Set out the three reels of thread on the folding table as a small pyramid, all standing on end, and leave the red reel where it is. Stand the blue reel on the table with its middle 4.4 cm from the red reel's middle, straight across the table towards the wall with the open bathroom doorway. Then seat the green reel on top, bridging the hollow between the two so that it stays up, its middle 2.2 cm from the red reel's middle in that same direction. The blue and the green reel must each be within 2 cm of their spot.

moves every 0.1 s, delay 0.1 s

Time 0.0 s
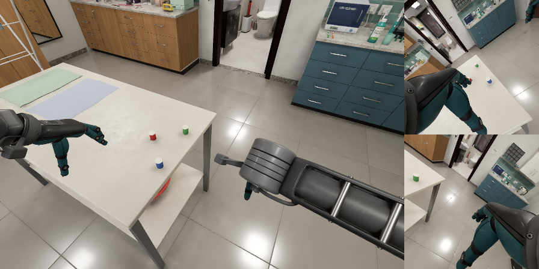C545 R534613320500600500548500588096t515488623i521606624m504606625r487607622e588555234 L421598329500600501452501412096t515512623i521394624m504394625r487393622e351550238

hold
B504500495
B513500481
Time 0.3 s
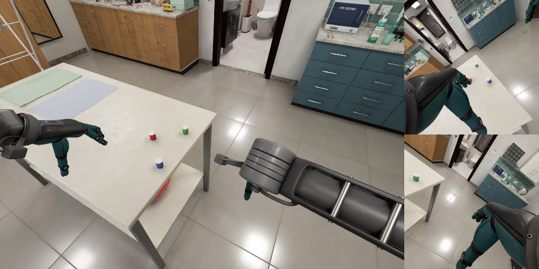C545 R534613320500600500548500588096t515488623i521606624m504606625r487607622e588555234 L421598329500600501452501412096t515512623i521394624m504394625r487393622e351550238

B526500463
B538501446
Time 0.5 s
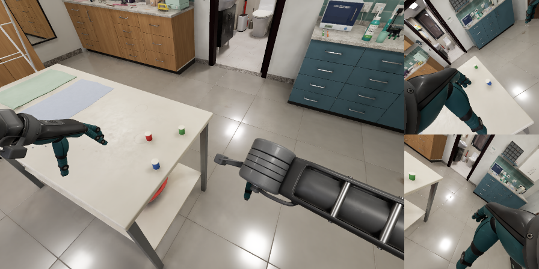C545 R543612319499600500549500587096t515488623i521606624m504606625r487607622e596555233 L430597329500600501451500413096t515512623i521394624m504394625r487393622e359549237

B545502436
B547504434
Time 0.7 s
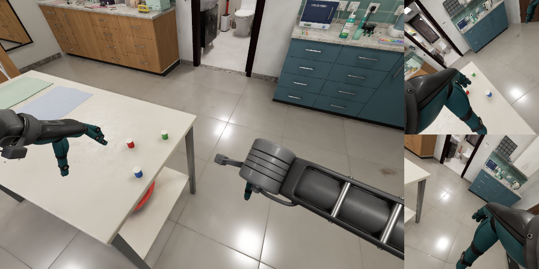C545 R541615322500600500549500587096t515488623i521606624m504606625r487607622e593557235 L428599331500600501451501413096t515512623i521394624m504394625r487393622e356551236

B543506438
B535507448
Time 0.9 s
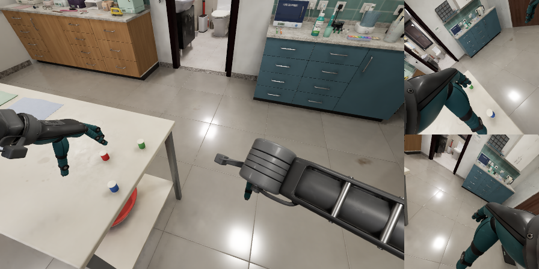C545 R535614322500600500550500586096t515488623i521606624m504606625r487607622e585557234 L422599333500600501450501414096t515512623i521394624m504394625r487393622e349551239

B524506464
B511503483
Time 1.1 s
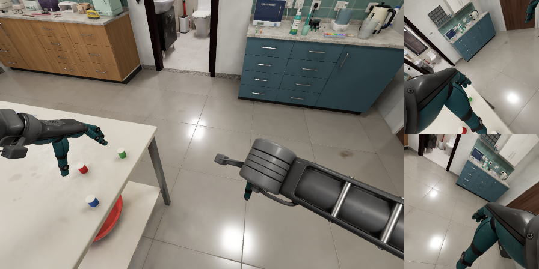C545 R537612322499600501549500587096t515488623i521606624m504606625r487607622e589555234 L424597331500600501451501413096t515512623i521394624m504394625r487393622e352549238

hold
hold
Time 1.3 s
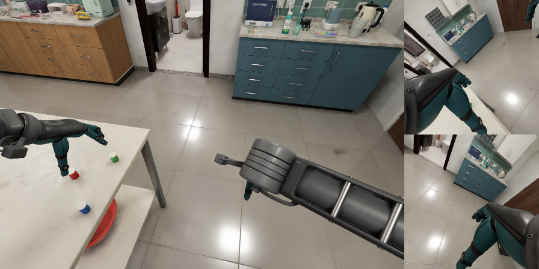C544 R535613323499600500547500588096t515488623i521606624m504606625r487607622e590556236 L422598330500600501453501412096t515512623i521394624m504394625r487393622e353550238

hold
hold
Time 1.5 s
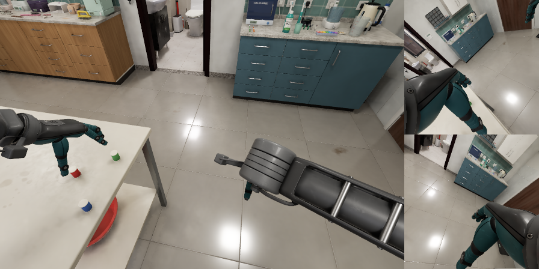C545 R536612321499600500547500588096t515488623i521606624m504606625r487607622e591555235 L423597329500600501453500412096t515512623i521394624m504394625r487393622e354549238

hold
hold
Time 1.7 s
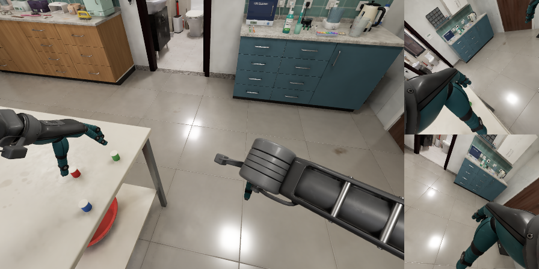C544 R535613323500600500547500588096t515488623i521606624m504606625r487607622e590556237 L422598330500600501453501412096t515512623i521394624m504394625r487393622e353550239

hold
L497505499500502500500t500490501i500510501m500511500r500511500
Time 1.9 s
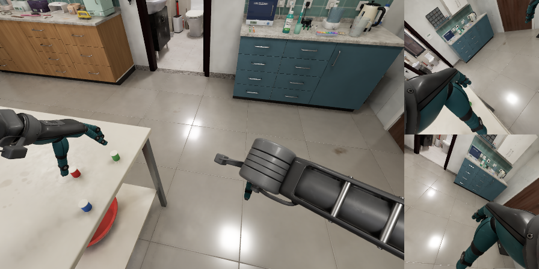C544 R535613323500600500547500588096t515488623i521606624m504606625r487607622e590556237 L422598330500600501453501412096t515512623i521394624m504394625r487393622e353550239

L494511497500504500500t500489501i500512501m500512500r500512500
L489521494500507500500t500487501i500513500m500512500r500511500
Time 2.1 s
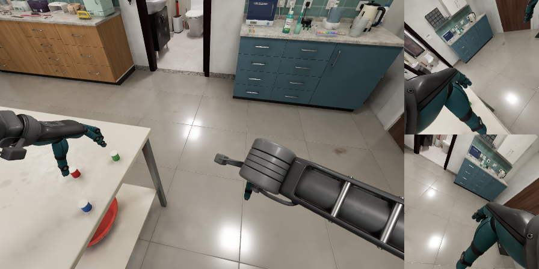C544 R535613323500600500547500588096t515488623i521606624m504606625r487607622e590556237 L422599330500600501451501413090t515506624i521401626m504400625r488400622e353550238

L484530491500510500500t500491500r500506500
L479538489500513500500t500491501i500504501r500507500
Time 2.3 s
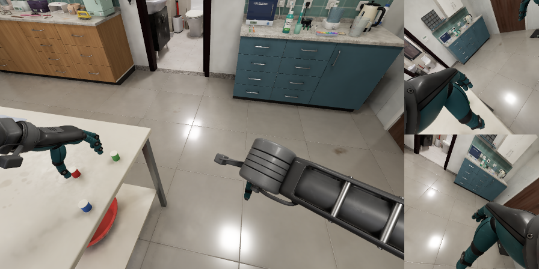C544 R535613323499600500547500588096t515488623i521606624m504606625r487607622e590556237 L419604328500600501446501416076t515499625i521409625m504407625r488406622e353551236

L476544488500516500500t500496500i500504500m500504500r500504500
L474546488499517500500t500498500m500505500r500504500
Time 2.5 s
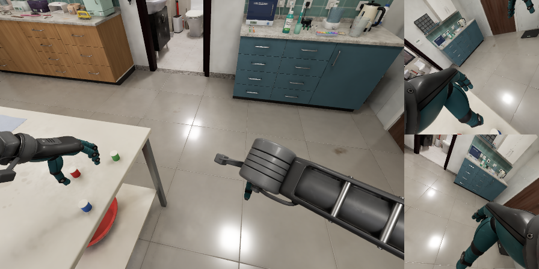C544 R535613323499600500547500588096t515488623i521606624m504606625r487607622e590556237 L415612326500600501438501421069t515494625i521411626m504409625r488410622e353552233

L475546488499516500500t500494500m500502500
L477541489500515500500t501481498i500509500m500505499
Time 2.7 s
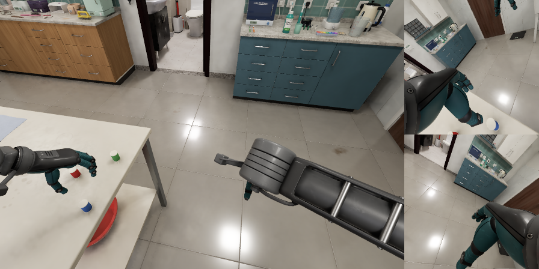C545 R536612321499600500548500588096t515488623i521606624m504606625r487607622e591555235 L409623322500600500427500431063t515492625i521414625m504412625r488413622e353555229

L481536490500513500500t500497500i500503500m500502500
L486525493500509501500t500507500i500498500
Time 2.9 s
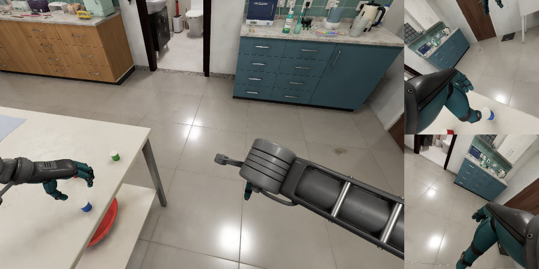C544 R535613323499600500547500588096t515488623i521606624m504606625r487607622e590556237 L405630321501600500422501437050t516482624i521419625m504414625r488413622e352558229

L492514496500505501500m500499500
L496506498m500499500
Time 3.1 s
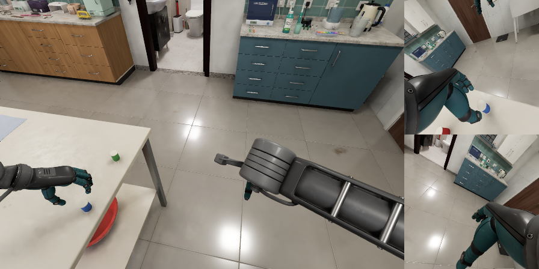C545 R536612321499600500548500588096t515488623i521606624m504606625r487607622e591555235 L403634319500600500419500441059t515489625i521416625m504414625r488413622e352559228

L498503499500501500500
Li500499500
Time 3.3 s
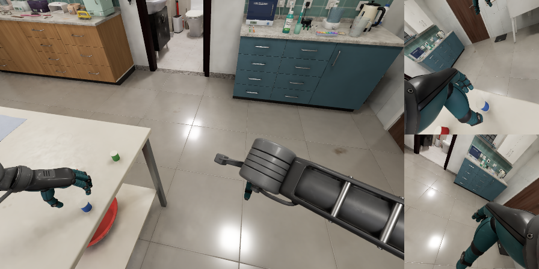C544 R535613323500600500547500588096t515488623i521606624m504606625r487607622e590556237 L402636320500600500419500442063t515492625i521414625m504414625r488413622e351561229

L500501500
hold
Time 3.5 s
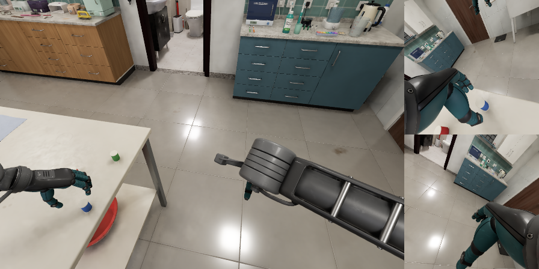C544 R535613323500600500547500588096t515488623i521606624m504606625r487607622e590556237 L402636320500600500418500442063t515492625i521414625m504414625r488413622e351561229

hold
L502503500t500495500i500506500m500506500r500506500
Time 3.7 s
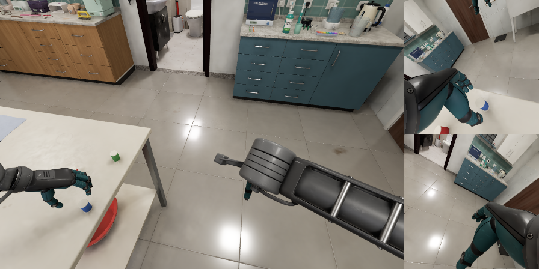C544 R535613323500600500547500588096t515488623i521606624m504606625r487607622e590556237 L402636320500600500418500442063t515492625i521414625m504414625r488413622e351561229

L504508501t500489500i500512500m500512500r500512500
L506516501t500489500i500512500m500512500r500512500
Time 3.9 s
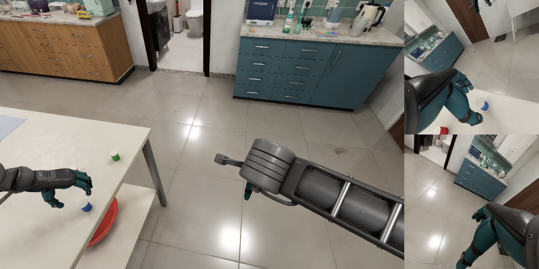C544 R535613323500600500547500588096t515488623i521606624m504606625r487607622e590556237 L402637320500600500418500442057t515490625i521417625m504417625r488417622e351561229

L506522501t500490500i500512500m500512500r500512500
L504526500t500490500i500512500m500512500r500512500
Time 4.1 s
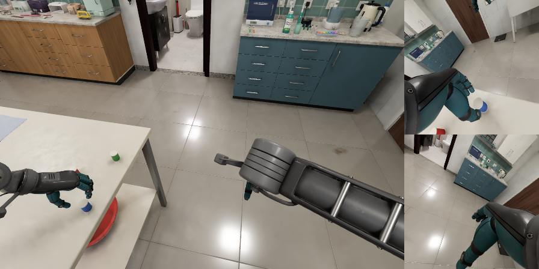C544 R535613323500600500547500588096t515488623i521606624m504606625r487607622e590556237 L403641320500600500418500442041t515482625i521426625m504426625r488425622e351561231

L501526500t500490500i500505500m500505500r500505500
L500520500t500496500i500504500m500504500r500505500
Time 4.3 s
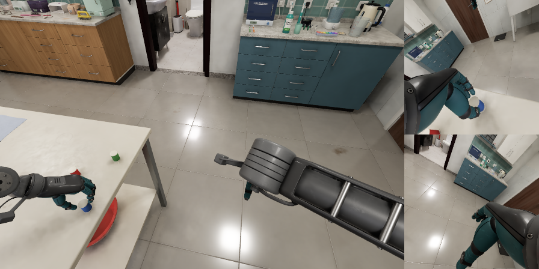C544 R535613323500600500547500588096t515488623i521606624m504606625r487607622e590556237 L404646320500600500418500442027t515476625i521434626m504433625r488433622e351562233

L500513500t500498500i500501500m500501500
L500507500t500496498i500504499m500503499r500502500
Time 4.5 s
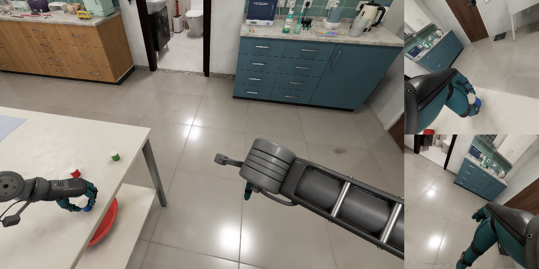C544 R535613323500600500547500588096t515488623i521606624m504606625r487607622e590556237 L404650320500600500418500442024t516473625i521434626m504434625r488434622e351562235

Lt500491497i500506498m500503499r500506500
Lt500489497i500507498m500504499
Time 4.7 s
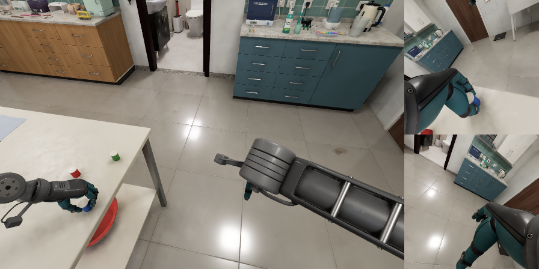C544 R535613323500600500547500588096t515488623i521606624m504606625r487607622e590556237 L404651320500600500418500442022t516472624i521436625m504435625r488436622e351563236

hold
hold
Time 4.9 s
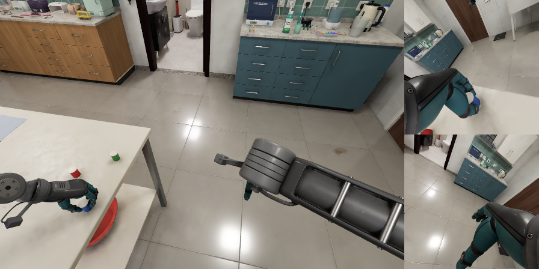C544 R535613323500600500547500588096t515488623i521606624m504606625r487607622e590556237 L404651320500600500418500442020t515471624i521436625m504435625r488440622e351563236

hold
L500494500t501492498i499505499m500503499
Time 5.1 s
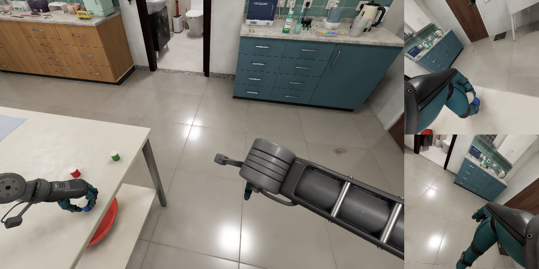C544 R535613323500600500547500588096t515488623i521606624m504606625r487607622e590556237 L404651320500600500418500442020t515471624i521436625m504436625r488441622e351563236

L500486500t501494498i499504499m500502499e500500493
L500474500500501500500t501495499i500503499e500500488
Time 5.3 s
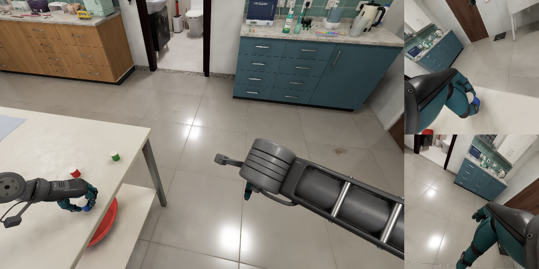C544 R535613323500600500547500588096t515488623i521606624m504606625r487607622e590556237 L404650320500600500418500442020t515471624i521436625m504435625r488441622e351563236

L500463501500502500500t500496499
L496456508500504500500t500497500i500502500
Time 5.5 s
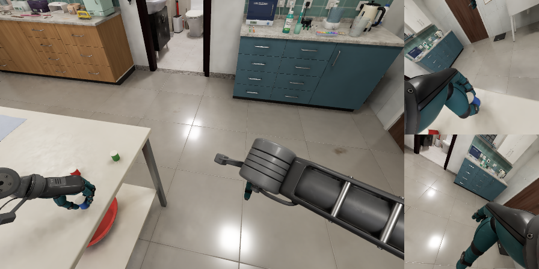C545 R536612321500600500548500588096t515488623i521606624m504606625r487607622e591555235 L405643319500600500418500443021t516472624i521436625m504436625r488441622e351562232

L492458518500507500500m500501500
L484473533500508500500t500497500
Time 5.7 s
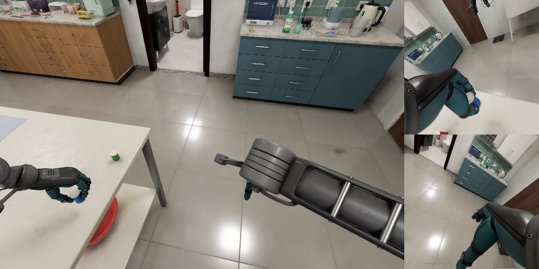C545 R536612321500600500548500588096t515488623i521606624m504606625r487607622e591555235 L404634321500600500416500446021t516472624i521436625m504436625r488441622e352561230

L478489545500508500500
L474498551499508500500t500498499
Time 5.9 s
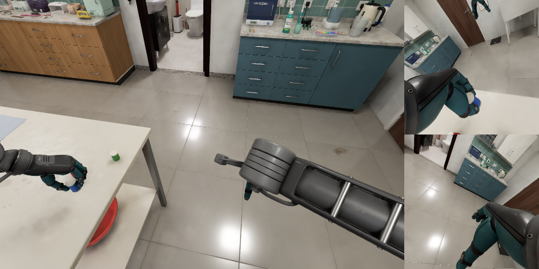C545 R536612321500600500548500588096t515488623i521606624m504606625r487607622e591555235 L400629328500600500413500451022t516472625i521436626m504435625r488441622e351563234

L474500551500508500500
L474501551500508500500
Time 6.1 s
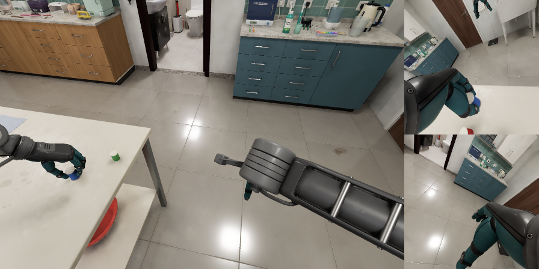C545 R536612321500600500548500588096t515488623i521606624m504606625r487607622e591555235 L395629339500600500410500456022t515473624i521436626m504435625r488441622e352566244

L474504549500508500500
L478512543501507501500i500501500
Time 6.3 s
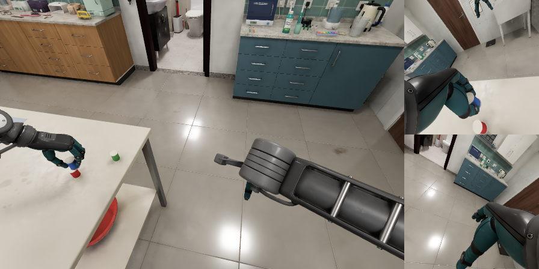C545 R536612321500600500548500588096t515488623i521606624m504606625r487607622e591555235 L389629349501600499408500462022t515473624i521436626m504436625r488441622e354568254

L483520534501506501500
L489520520500504501500
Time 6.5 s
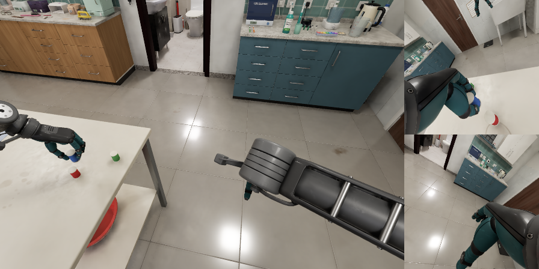C544 R535613323500600500547500588096t515488623i521606624m504606625r487607622e590556237 L384633359500600500406500466022t515473624i521436626m504436625r488441622e356571265

L493513511500502501500i500502499
L496507505
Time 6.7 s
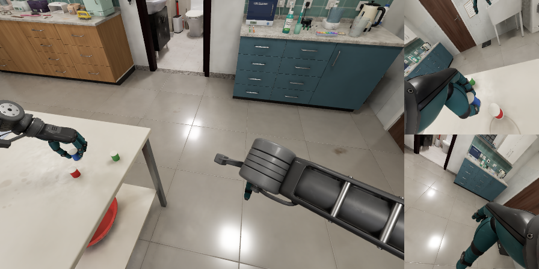C544 R535613323500600500547500588096t515488623i521606624m504606625r487607622e590556237 L382637363500600500405500469022t515473624i521436626m504436625r488441622e360573272

hold
L500502501
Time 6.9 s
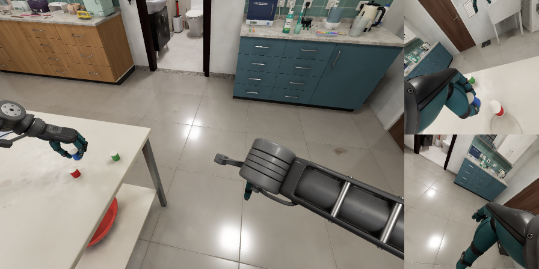C544 R535613323500600500547500588096t515488623i521606624m504606625r487607622e590556237 L381638363500600500405500469022t515473624i521436625m504436625r488441622e360573273

hold
hold
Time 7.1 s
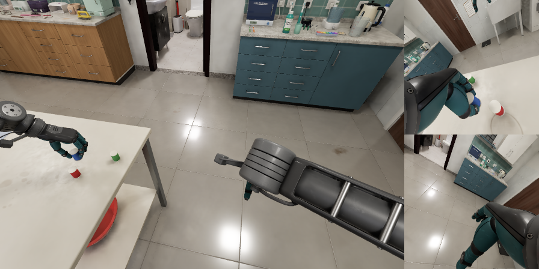C544 R535613323500600500547500588096t515488623i521606624m504606625r487607622e590556237 L381638363500600500405500469022t515473624i521436625m504436625r488441622e360573273

hold
L499505499
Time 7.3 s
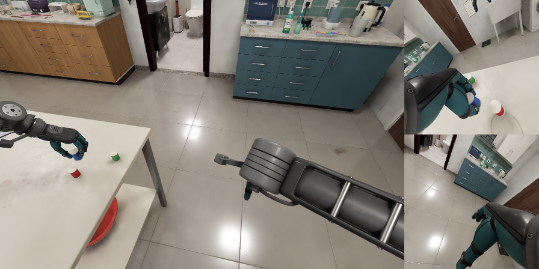C544 R535613323500600500547500588096t515488623i521606624m504606625r487607622e590556237 L381638363500600500405500469022t515473624i521436625m504436625r488441622e360573273

L499512499
L500521499
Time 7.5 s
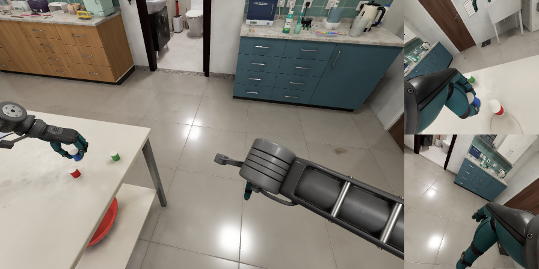C544 R535613323500600500547500588096t515488623i521606624m504606625r487607622e590556237 L381639363500600500405500469022t515473624i521436625m504436625r488441622e360573273

L500526500
L500524500
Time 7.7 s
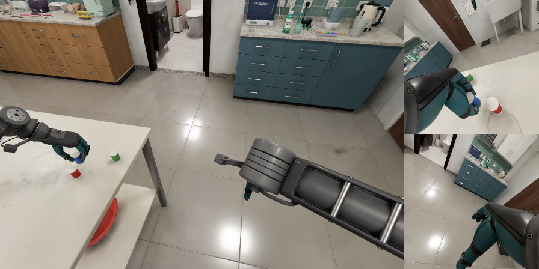C545 R536612321500600500548500588096t515488623i521606624m504606625r487607622e591555235 L382643362500600500405500469022t515473624i521436625m504436625r488441622e361573273

L500518500
L500511500
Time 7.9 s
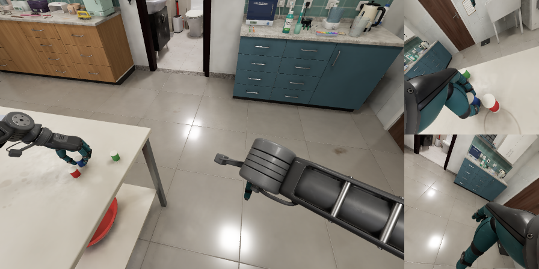C545 R536612321500600500548500588096t515488623i521606624m504606625r487607622e591555235 L382648362500600500405500469022t515473624i521436625m504436625r488441622e362574274

L500507500
hold
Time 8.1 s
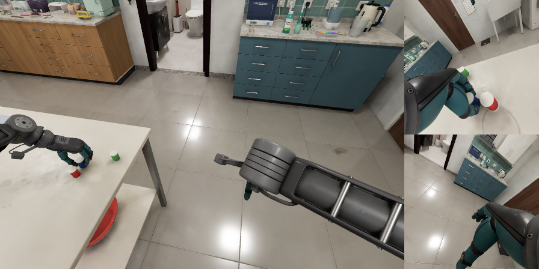C545 R536612321500600500548500588096t515488623i521606624m504606625r487607622e591555235 L382650362500600500405500469022t515473624i521436625m504436625r488441622e362574275

hold
hold
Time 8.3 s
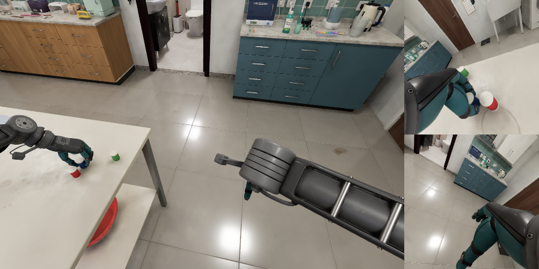C544 R535613323500600500547500588096t515488623i521606624m504606625r487607622e590556237 L381651363500600500405500469022t515473624i521436625m504436625r488441622e362575276

L500501500t500499500i500501500
Lt501500500i500501500m500501500
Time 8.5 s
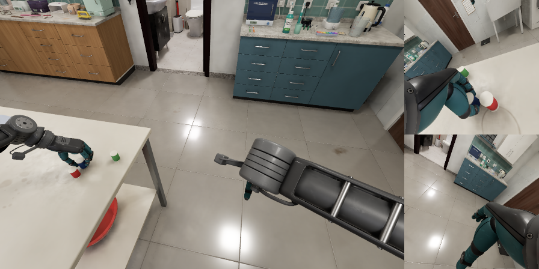C544 R535613323500600500547500588096t515488623i521606624m504606625r487607622e590556237 L381651363500600500405500469022t515473624i521436625m504436625r488441622e362575276

Lt500502500i500498500m500498500r500498500
Lt500504500i500495500m500495500r500495500
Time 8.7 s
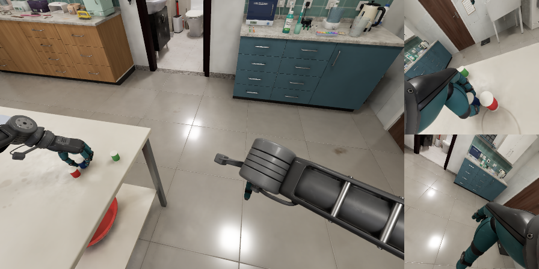C544 R535613323500600500547500588096t515488623i521606624m504606625r487607622e590556237 L381651363500600500405500469023t516474624i521436625m504436625r488441622e362575276

Lt500511500i500488500m500488500r500489500
L500499500t500516500i500481500m500485500r500476500
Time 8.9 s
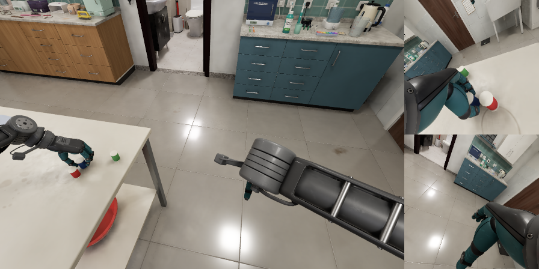C545 R536612321500600500548500588096t515488623i521606624m504606625r487607622e591555235 L382651362500600500405500469029t516476624i521433625m504432625r488437622e362574275

L500495500m500485500r500480500
L500489500t499507500
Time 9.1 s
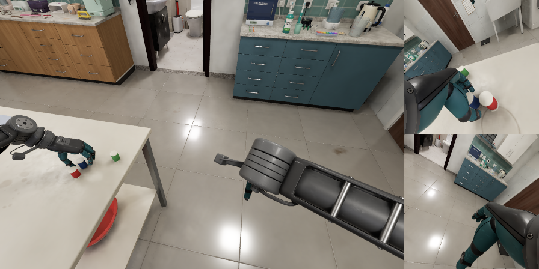C545 R536612321500600500548500588096t515488623i521606624m504606625r487607622e591555235 L382650362500600500405500469051t516487624i521420625m504421625r487422622e362574275

L502479501r500496500
L506472503
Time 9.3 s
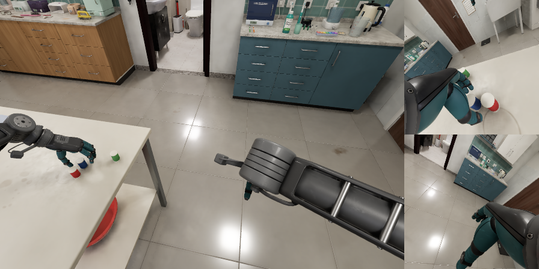C545 R536612321500600500548500588096t515488623i521606624m504606625r487607622e591555235 L382648362500600500405500469060t515491624i521416625m504415625r488416622e362574274

L519473508r500499500
L532480513
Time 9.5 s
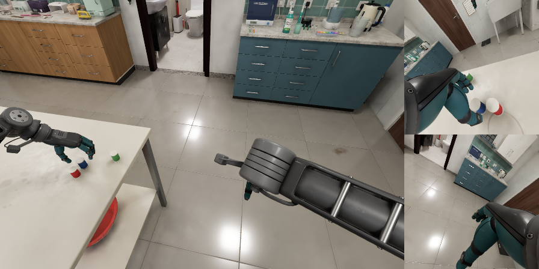C545 R536612321499600500548500588096t515488623i521606624m504606625r487607622e591555235 L384641363500600500405500469061t515491624i521415625m504415625r487415622e361573273

L541490517
L543497517
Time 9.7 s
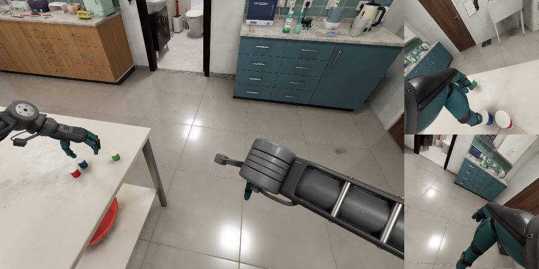C545 R536612321500600500548500588096t515488623i521606624m504606625r487607622e591555235 L394638367500600500405500469061t515491624i521415625m504415625r487415622e363573276

L540500516
L534500514
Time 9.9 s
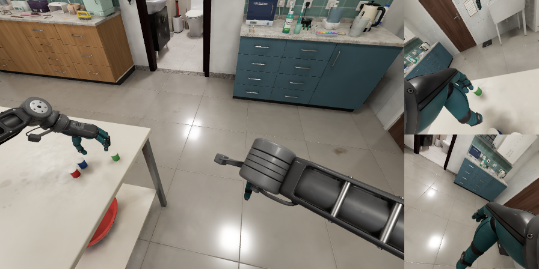C544 R535613323500600500547500588096t515488623i521606624m504606625r487607622e590556237 L401638371500600500405499469061t515491624i521415625m504415625r487415622e365575281

L524500510
L514500505
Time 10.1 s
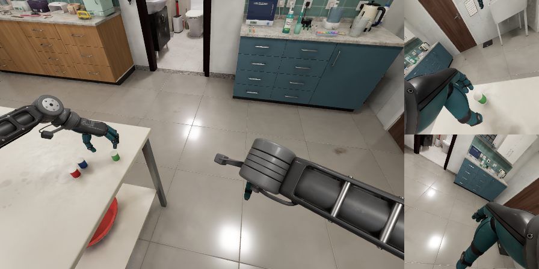C545 R536612321500600500548500588096t515488623i521606624m504606625r487607622e591555235 L407638372500600500405500469061t515491624i521415625m504415625r487415622e367575282

L506500502
L503500501
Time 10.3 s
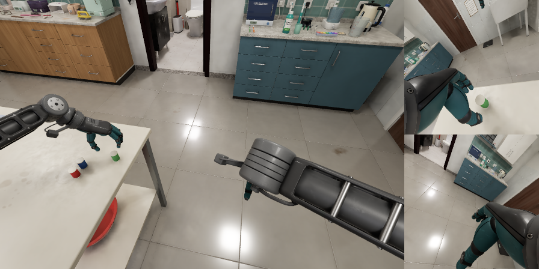C544 R535613323500600500547500588096t515488623i521606624m504606625r487607622e590556237 L408638374500600500405500469061t515491624i521415625m504415625r487415622e367576284

hold
hold
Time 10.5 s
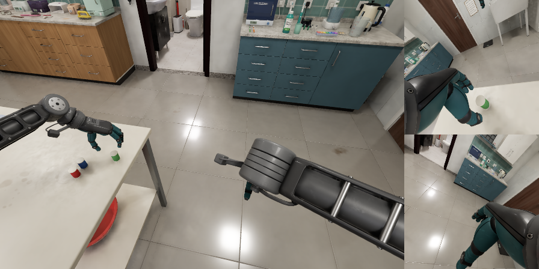C545 R536612321500600500548500588096t515488623i521606624m504606625r487607622e591555235 L409637373500600500405500469061t515491624i521415625m504415625r487415622e369575284

hold
hold
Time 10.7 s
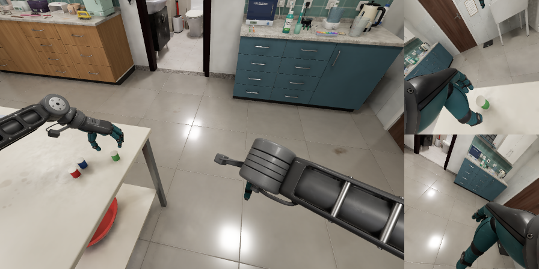C544 R535613323500600500547500588096t515488623i521606624m504606625r487607622e590556237 L408638374500600500405500469061t515491624i521415625m504415625r487415622e368576285

hold
hold
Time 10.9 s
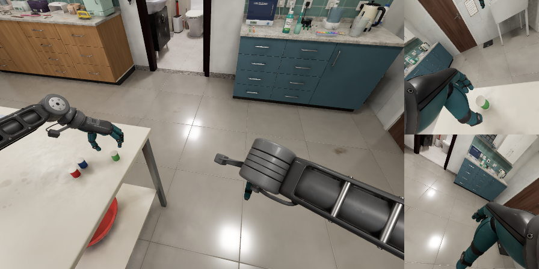C545 R536612321500600500548500588096t515488623i521606624m504606625r487607622e591555235 L409638373500600500405500469061t515491624i521415625m504415625r487415622e369575284

L499500500
hold
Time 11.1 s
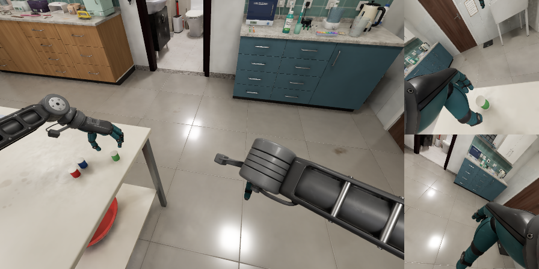C544 R535613323500600500547500588096t515488623i521606624m504606625r487607622e590556237 L408638374500600500405500469061t515491624i521415625m504415625r487415622e368576285

hold
hold
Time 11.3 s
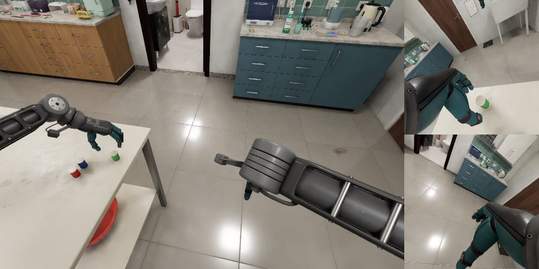C545 R536612321500600500548500588096t515488623i521606624m504606625r487607622e591555235 L409638373500600500405500469061t515491624i521415625m504415625r487415622e369575284

L503504497t500488500i500512500m500512500r500512500
L505510495
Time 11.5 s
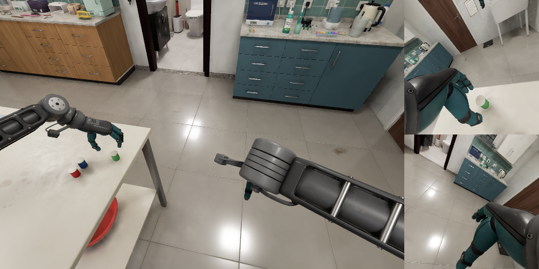C545 R536612321500600500548500588096t515488623i521606624m504606625r487607622e591555235 L409638373500600500405500469060t515491624i521416625m504415625r487415622e369575284

L506521495t500489500i500512500m500512500r500512499
L504528496t500490500i500512500m500512500r500512500
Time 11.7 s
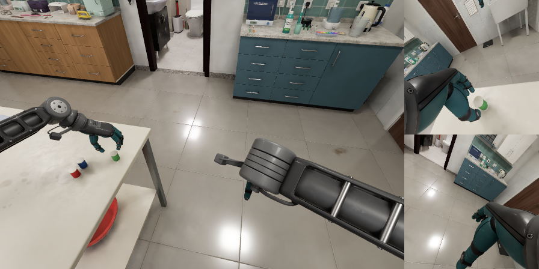C544 R535613323500600500547500588096t515488623i521606624m504606625r487607622e590556237 L410642373500600500405500469038t515480624i521427625m504427625r487427622e368577284

L502526498t500490500i500505500m500505500r500505500
L501518499t500497500i500505500m500505500r500505500
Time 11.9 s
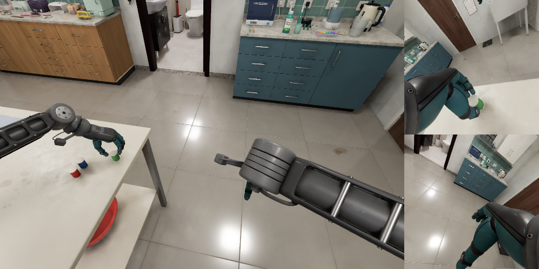C545 R536612321500600500548500588096t515488623i521606624m504606625r487607622e591555235 L411646371500600500405500469027t515475625i521433626m504433626r487432622e369576284

L500509500t500496500
Lt500497499i500504499m500503499
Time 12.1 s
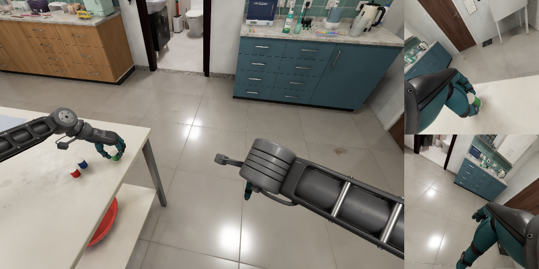C545 R536612321500600500548500588096t515488623i521606624m504606625r487607622e591555235 L411649371500600500405500469024t515473625i521435626m504434626r487434622e369577284

Lt501492498i499505499m500503499r500506500
Lt501491497i499506498
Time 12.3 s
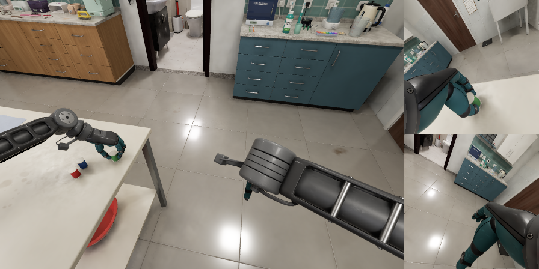C544 R535613323500600500547500588096t515488623i521606624m504606625r487607622e590556237 L410651372500600500405500469022t515472624i521436625m504435625r487435622e368578285

hold
Lm501504499r500502500
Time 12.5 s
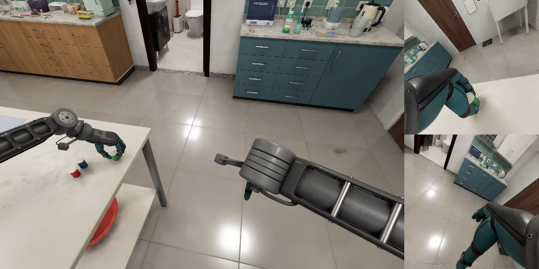C545 R536612321500600500548500588096t515488623i521606624m504606625r487607622e591555235 L411650371500600500405500469020t515471624i521436625m504435625r487440622e369577284

Lt500491498i500506499
Lt500490498
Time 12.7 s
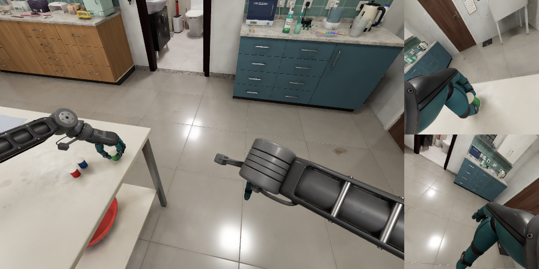C545 R536612321500600500548500588096t515488623i521606624m504606625r487607622e591555235 L411650371500600500405500469020t515471624i521436625m504435625r487441622e369577284

Lt500491498
L500495500t500493499i500504499m500503499
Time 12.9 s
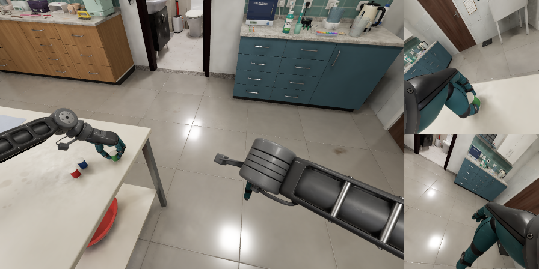C544 R535613323500600500547500588096t515488623i521606624m504606625r487607622e590556237 L410651372500600500405500469020t515471624i521436625m504435625r487441622e368578285

L499489500t500495499
L494480498t500496499i500503499m500502499
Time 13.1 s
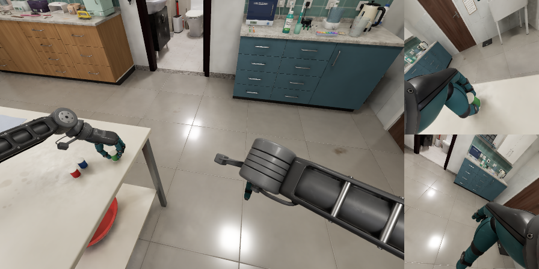C545 R536612321500600500548500588096t515488623i521606624m504606625r487607622e591555235 L411648371500600500405500469020t515471624i521437626m504435625r487441622e369577284

L487473494i500502499
L475473488t501497499
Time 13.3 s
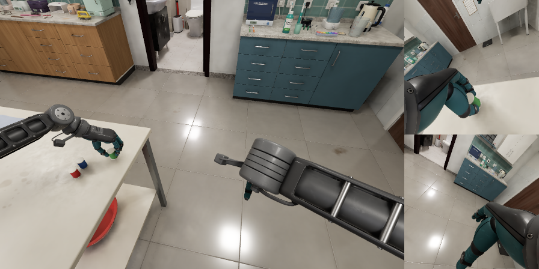C545 R536612321500600500548500588096t515488623i521606624m504606625r487607622e591555235 L409642370500600500405500469021t515472624i522437625m504435625r487441622e367575281

L466477483
L460481481
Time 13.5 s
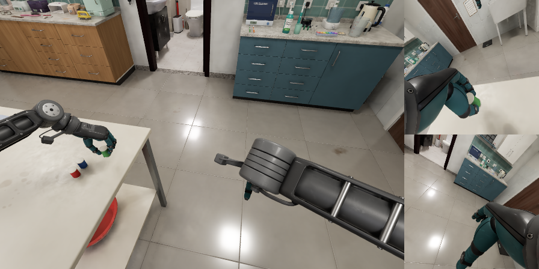C544 R535613323499600500547500588096t515488623i521606624m504606625r487607622e590556237 L403639369500600500405500469021t515472624i522436625m504435625r487441622e365575280

L459483481i499501500
Re500500500 L462485482t500497500m500501500e488497479
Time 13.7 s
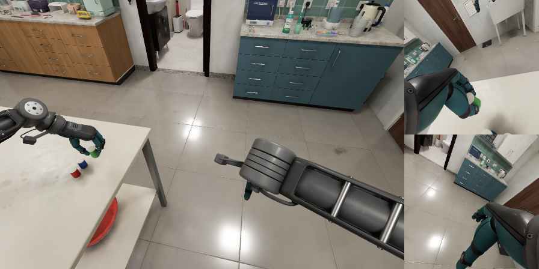C545 R536612321499600500548500588096t515488623i521606624m504606625r487607622e591555235 L396635364500600500405500469021t515472624i522436625m504436625r487441622e362572274

L467488484
L478491489
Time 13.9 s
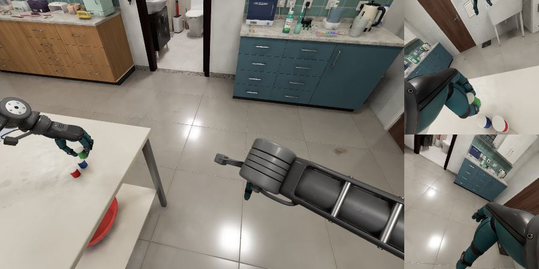C545 R536612321499600500548500588096t515488623i521606624m504606625r487607622e591555235 L388632360500600500405500469022t515472624i521436625m504435625r487441622e360571270

L487495494
L494498498
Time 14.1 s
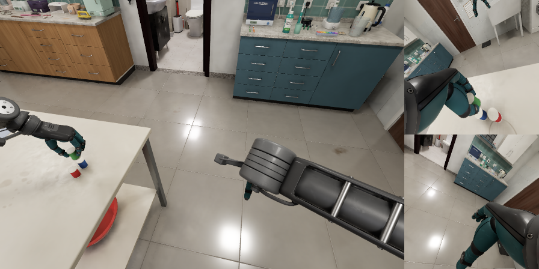C545 R536612321499600500548500588096t515488623i521606624m504606625r487607622e591555235 L384630358500600500405500469022t515472625i521436625m504435625r487441622e358571267

L497499499
hold
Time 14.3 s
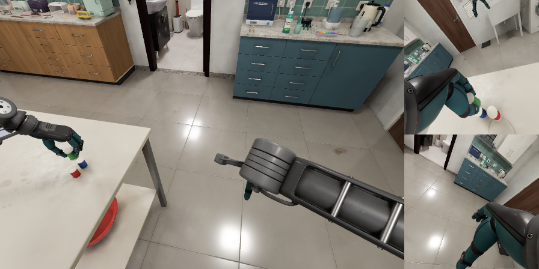C545 R536612321500600500548500588096t515488623i521606624m504606625r487607622e591555235 L383630358500600500405500469022t515472625i521436625m504435625r487441622e358571266

hold
L500500500
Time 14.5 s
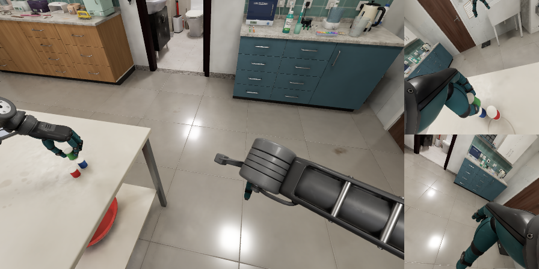C545 R536612321500600500548500588096t515488623i521606624m504606625r487607622e591555235 L383630357500600500405500469022t515472625i521436625m504435625r487441622e358571266

hold
hold
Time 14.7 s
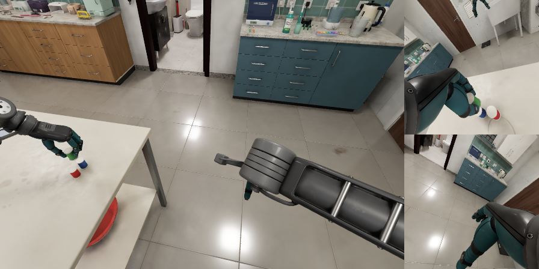C545 R536612321500600500548500588096t515488623i521606624m504606625r487607622e591555235 L383630358500600500405500469022t515472625i521436625m504435625r487441622e358571266

L498503499
L496508498
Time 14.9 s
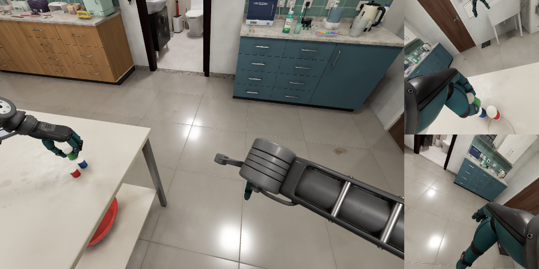C545 R536612321500600500548500588096t515488623i521606624m504606625r487607622e591555235 L383630357500600500405500469022t515472625i521436625m504435625r487441622e358571266

L495515498
L496520498
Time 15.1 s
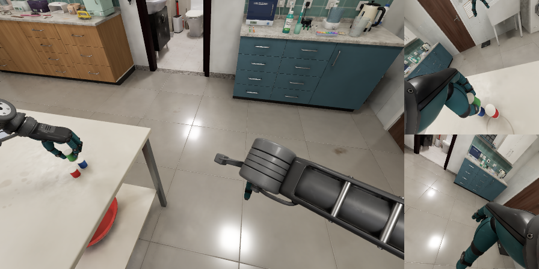C545 R536612321500600500548500588096t515488623i521606624m504606625r487607622e591555235 L382632357500600500405500469022t515472625i521436625m504435625r487441622e358571266

L498518499
L499513499t499497499
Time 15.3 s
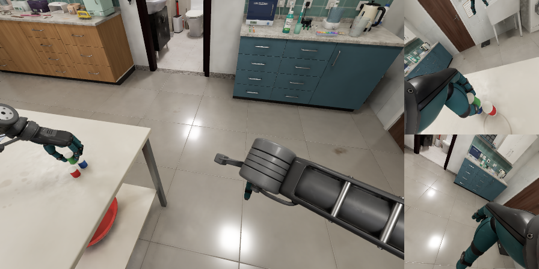C545 R536612321500600500548500588096t515488623i521606624m504606625r487607622e591555235 L381636357500600500405500469022t515472625i521436625m504435625r487441622e358571266

L500508500
L500506500
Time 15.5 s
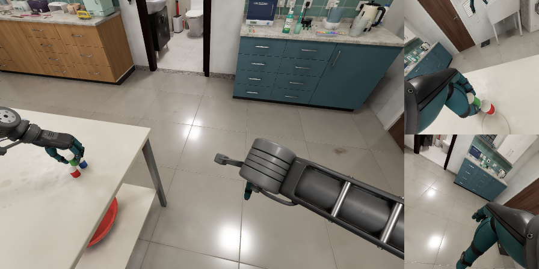C545 R536612321500600500548500588096t515488623i521606624m504606625r487607622e591555235 L381638357500600500405500469022t515472624i521436625m504435626r487441622e358571267

hold
hold
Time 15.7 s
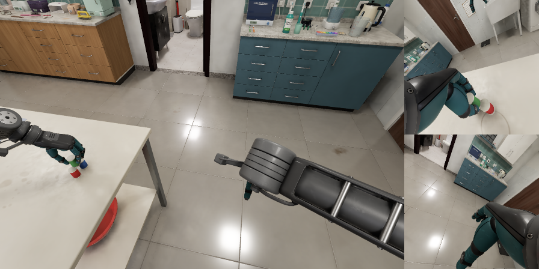C545 R536612321500600500548500588096t515488623i521606624m504606625r487607622e591555235 L381639357500600500405500469022t514472624i521436625m504435625r487441622e358571267

hold
L500501500t500499500i500501500m500501500
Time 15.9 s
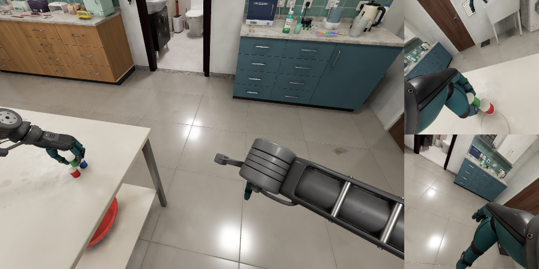C545 R536612321500600500548500588096t515488623i521606624m504606625r487607622e591555235 L381639357500600500405500469022t514472624i521436625m504435625r487441622e358571267

L500502500t500499500i500501500m500501500
Lt500502500i500498500m500498500r500498500
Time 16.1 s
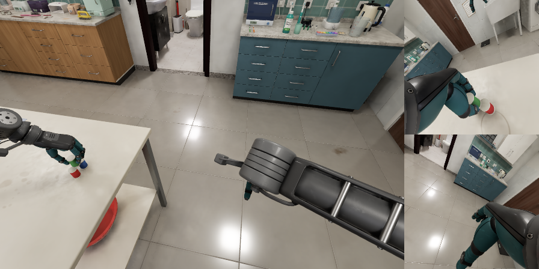C545 R536612321500600500548500588096t515488623i521606624m504606625r487607622e591555235 L381639357500600500405500469022t514473624i521436626m504435626r487441622e358571267

Lt500504500i500495500m500495500r500495500
Lt500511500i500488500m500490500r500489500
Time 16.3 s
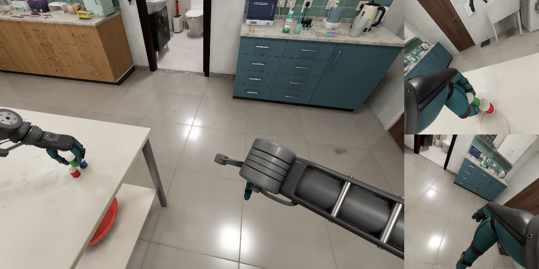C545 R536612321500600500548500588096t515488623i521606624m504606625r487607622e591555235 L381640357500600500405500469024t514474624i521435625m504434626r487440622e358571267

L500499500t501521500i500478500m500481500r500477500
L500495500i500481500m500484500r500480501
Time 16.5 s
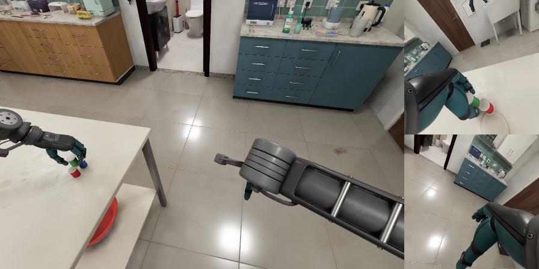C545 R536612321500600500548500588096t515488623i521606624m504606625r487607622e591555235 L381640357500600500405500469039t514481625i521427626m504427626r487432622e358571267

L500489500m500487500r500487500
L500480500r500491499
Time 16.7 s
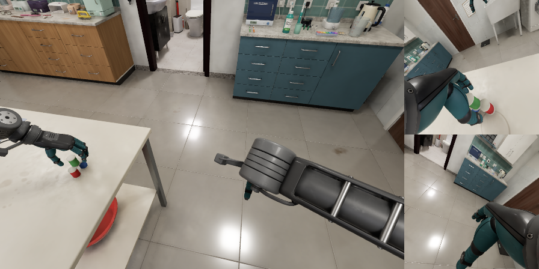C545 R536612321500600500548500588096t515488623i521606624m504606625r487607622e591555235 L381639357500600500405500469065t515493625i521413626m504415626r487417623e358571267

L500471500
L501463497
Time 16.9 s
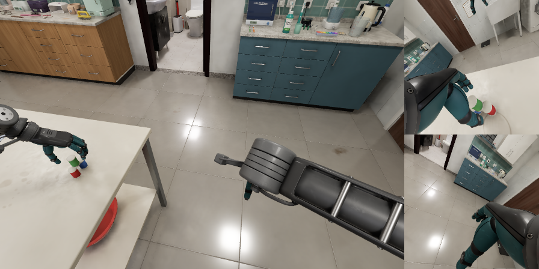C545 R536612321500600500548500588096t515488623i521606624m504606625r487607622e591555235 L381634357500600500405500469069t515495624i521411626m504411626r487412622e358571266

L503459492
L508463482
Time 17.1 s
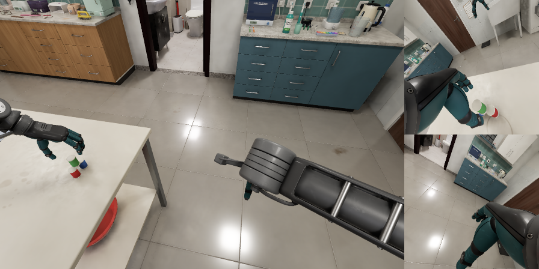C545 R536612321500600500548500588096t515488623i521606624m504606625r487607622e591555235 L381626356500600500405500469070t515496624i521411626m504410626r487410621e357570265

L511470473e491497475
L512478469e491498472
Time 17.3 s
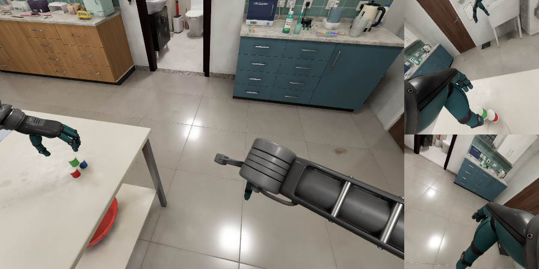C545 R536612321499600500548500588096t515488623i521606624m504606625r487607622e591555235 L383619352499600500405499469070t515496624i521411626m504410626r487410621e356569261

L511484471e493498475
L509489480e495499480
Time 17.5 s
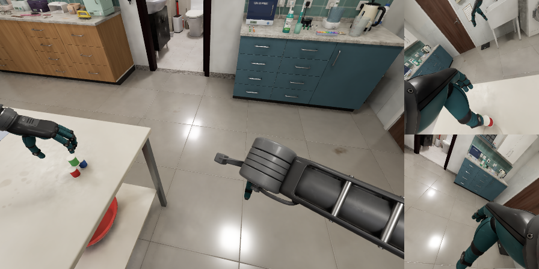C545 R536612321499600500548500588096t515488623i521606624m504606625r487607622e591555235 L386614345499600500405499469070t515496624i521411626m504410626r487410621e354568255

L506494488
L503496495
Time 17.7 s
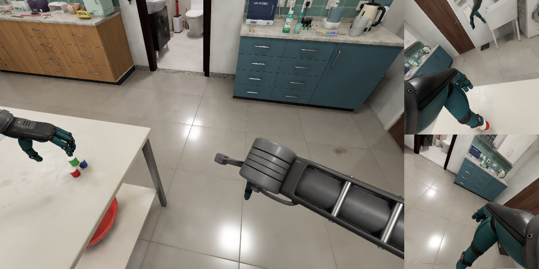C545 R536612321499600500548500588096t515488623i521606624m504606625r487607622e591555235 L387612341499600500405499469070t515496624i521411626m504410626r487410621e353568250

hold
hold
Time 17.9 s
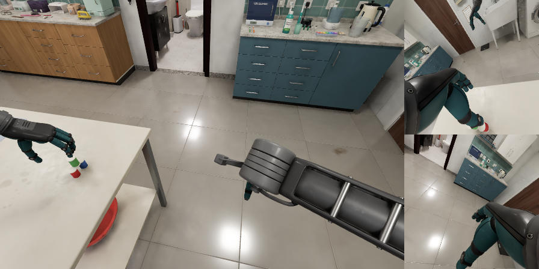C544 R535613323500600500547500588096t515488623i521606624m504606625r487607622e590556237 L387613342499600500405500469070t515496624i521411626m504410626r487410621e352570250

L499500500
hold
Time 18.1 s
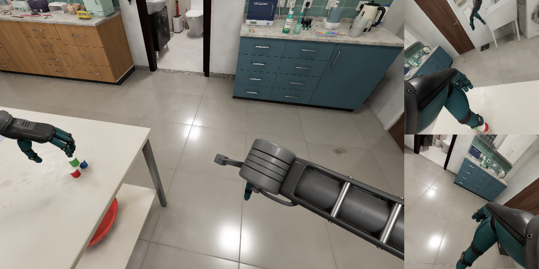C544 R535613323500600500547500588096t515488623i521606624m504606625r487607622e590556237 L387613342500600500405500469070t515496624i521411626m504410626r487410621e352570250

hold
hold
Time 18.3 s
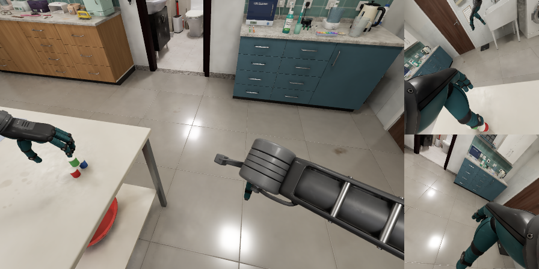C544 R535613323500600500547500588096t515488623i521606624m504606625r487607622e590556237 L387613342500600500405500469070t515496624i521411626m504410626r487410621e352570250

hold
hold
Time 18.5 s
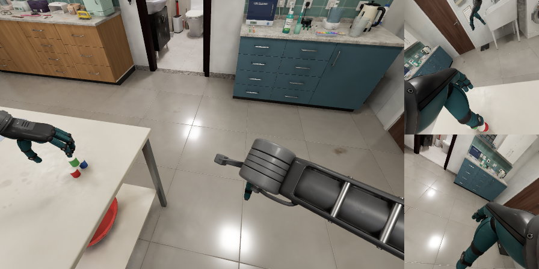C544 R535613323500600500547500588096t515488623i521606624m504606625r487607622e590556237 L387613342500600500405500469070t515496624i521411626m504410626r487410621e352570250

hold
hold
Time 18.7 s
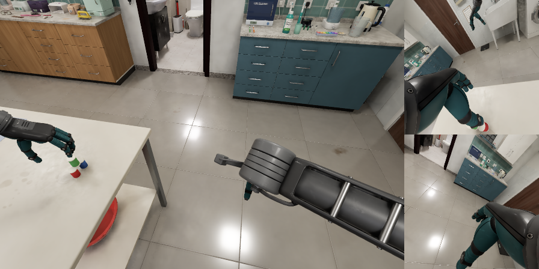C544 R535613323500600500547500588096t515488623i521606624m504606625r487607622e590556237 L387613342500600500405500469070t515496624i521411626m504410626r487410621e352570250

hold
hold
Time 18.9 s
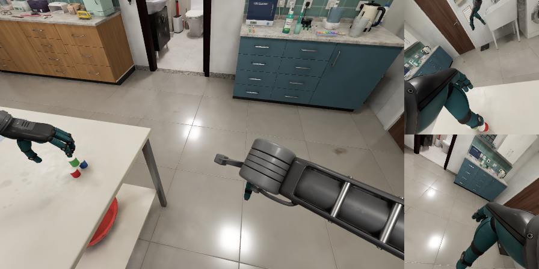C544 R535613323500600500547500588096t515488623i521606624m504606625r487607622e590556237 L387613342500600500405500469070t515496624i521411626m504410626r487410621e352570250

hold
hold
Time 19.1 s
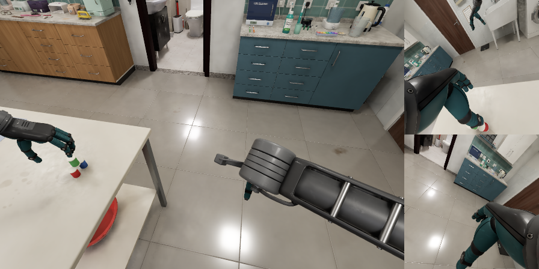C544 R535613323500600500547500588096t515488623i521606624m504606625r487607622e590556237 L387613342500600500405500469070t515496624i521411626m504410626r487410621e352570250

hold
hold
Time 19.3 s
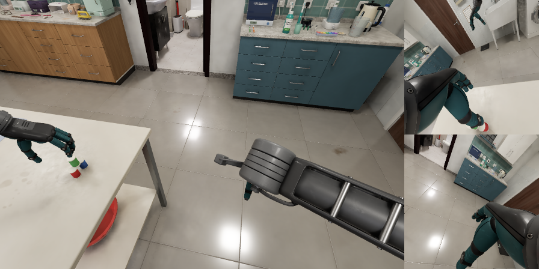C544 R535613323500600500547500588096t515488623i521606624m504606625r487607622e590556237 L387613342500600500405500469070t515496624i521411626m504410626r487410621e352570250

done
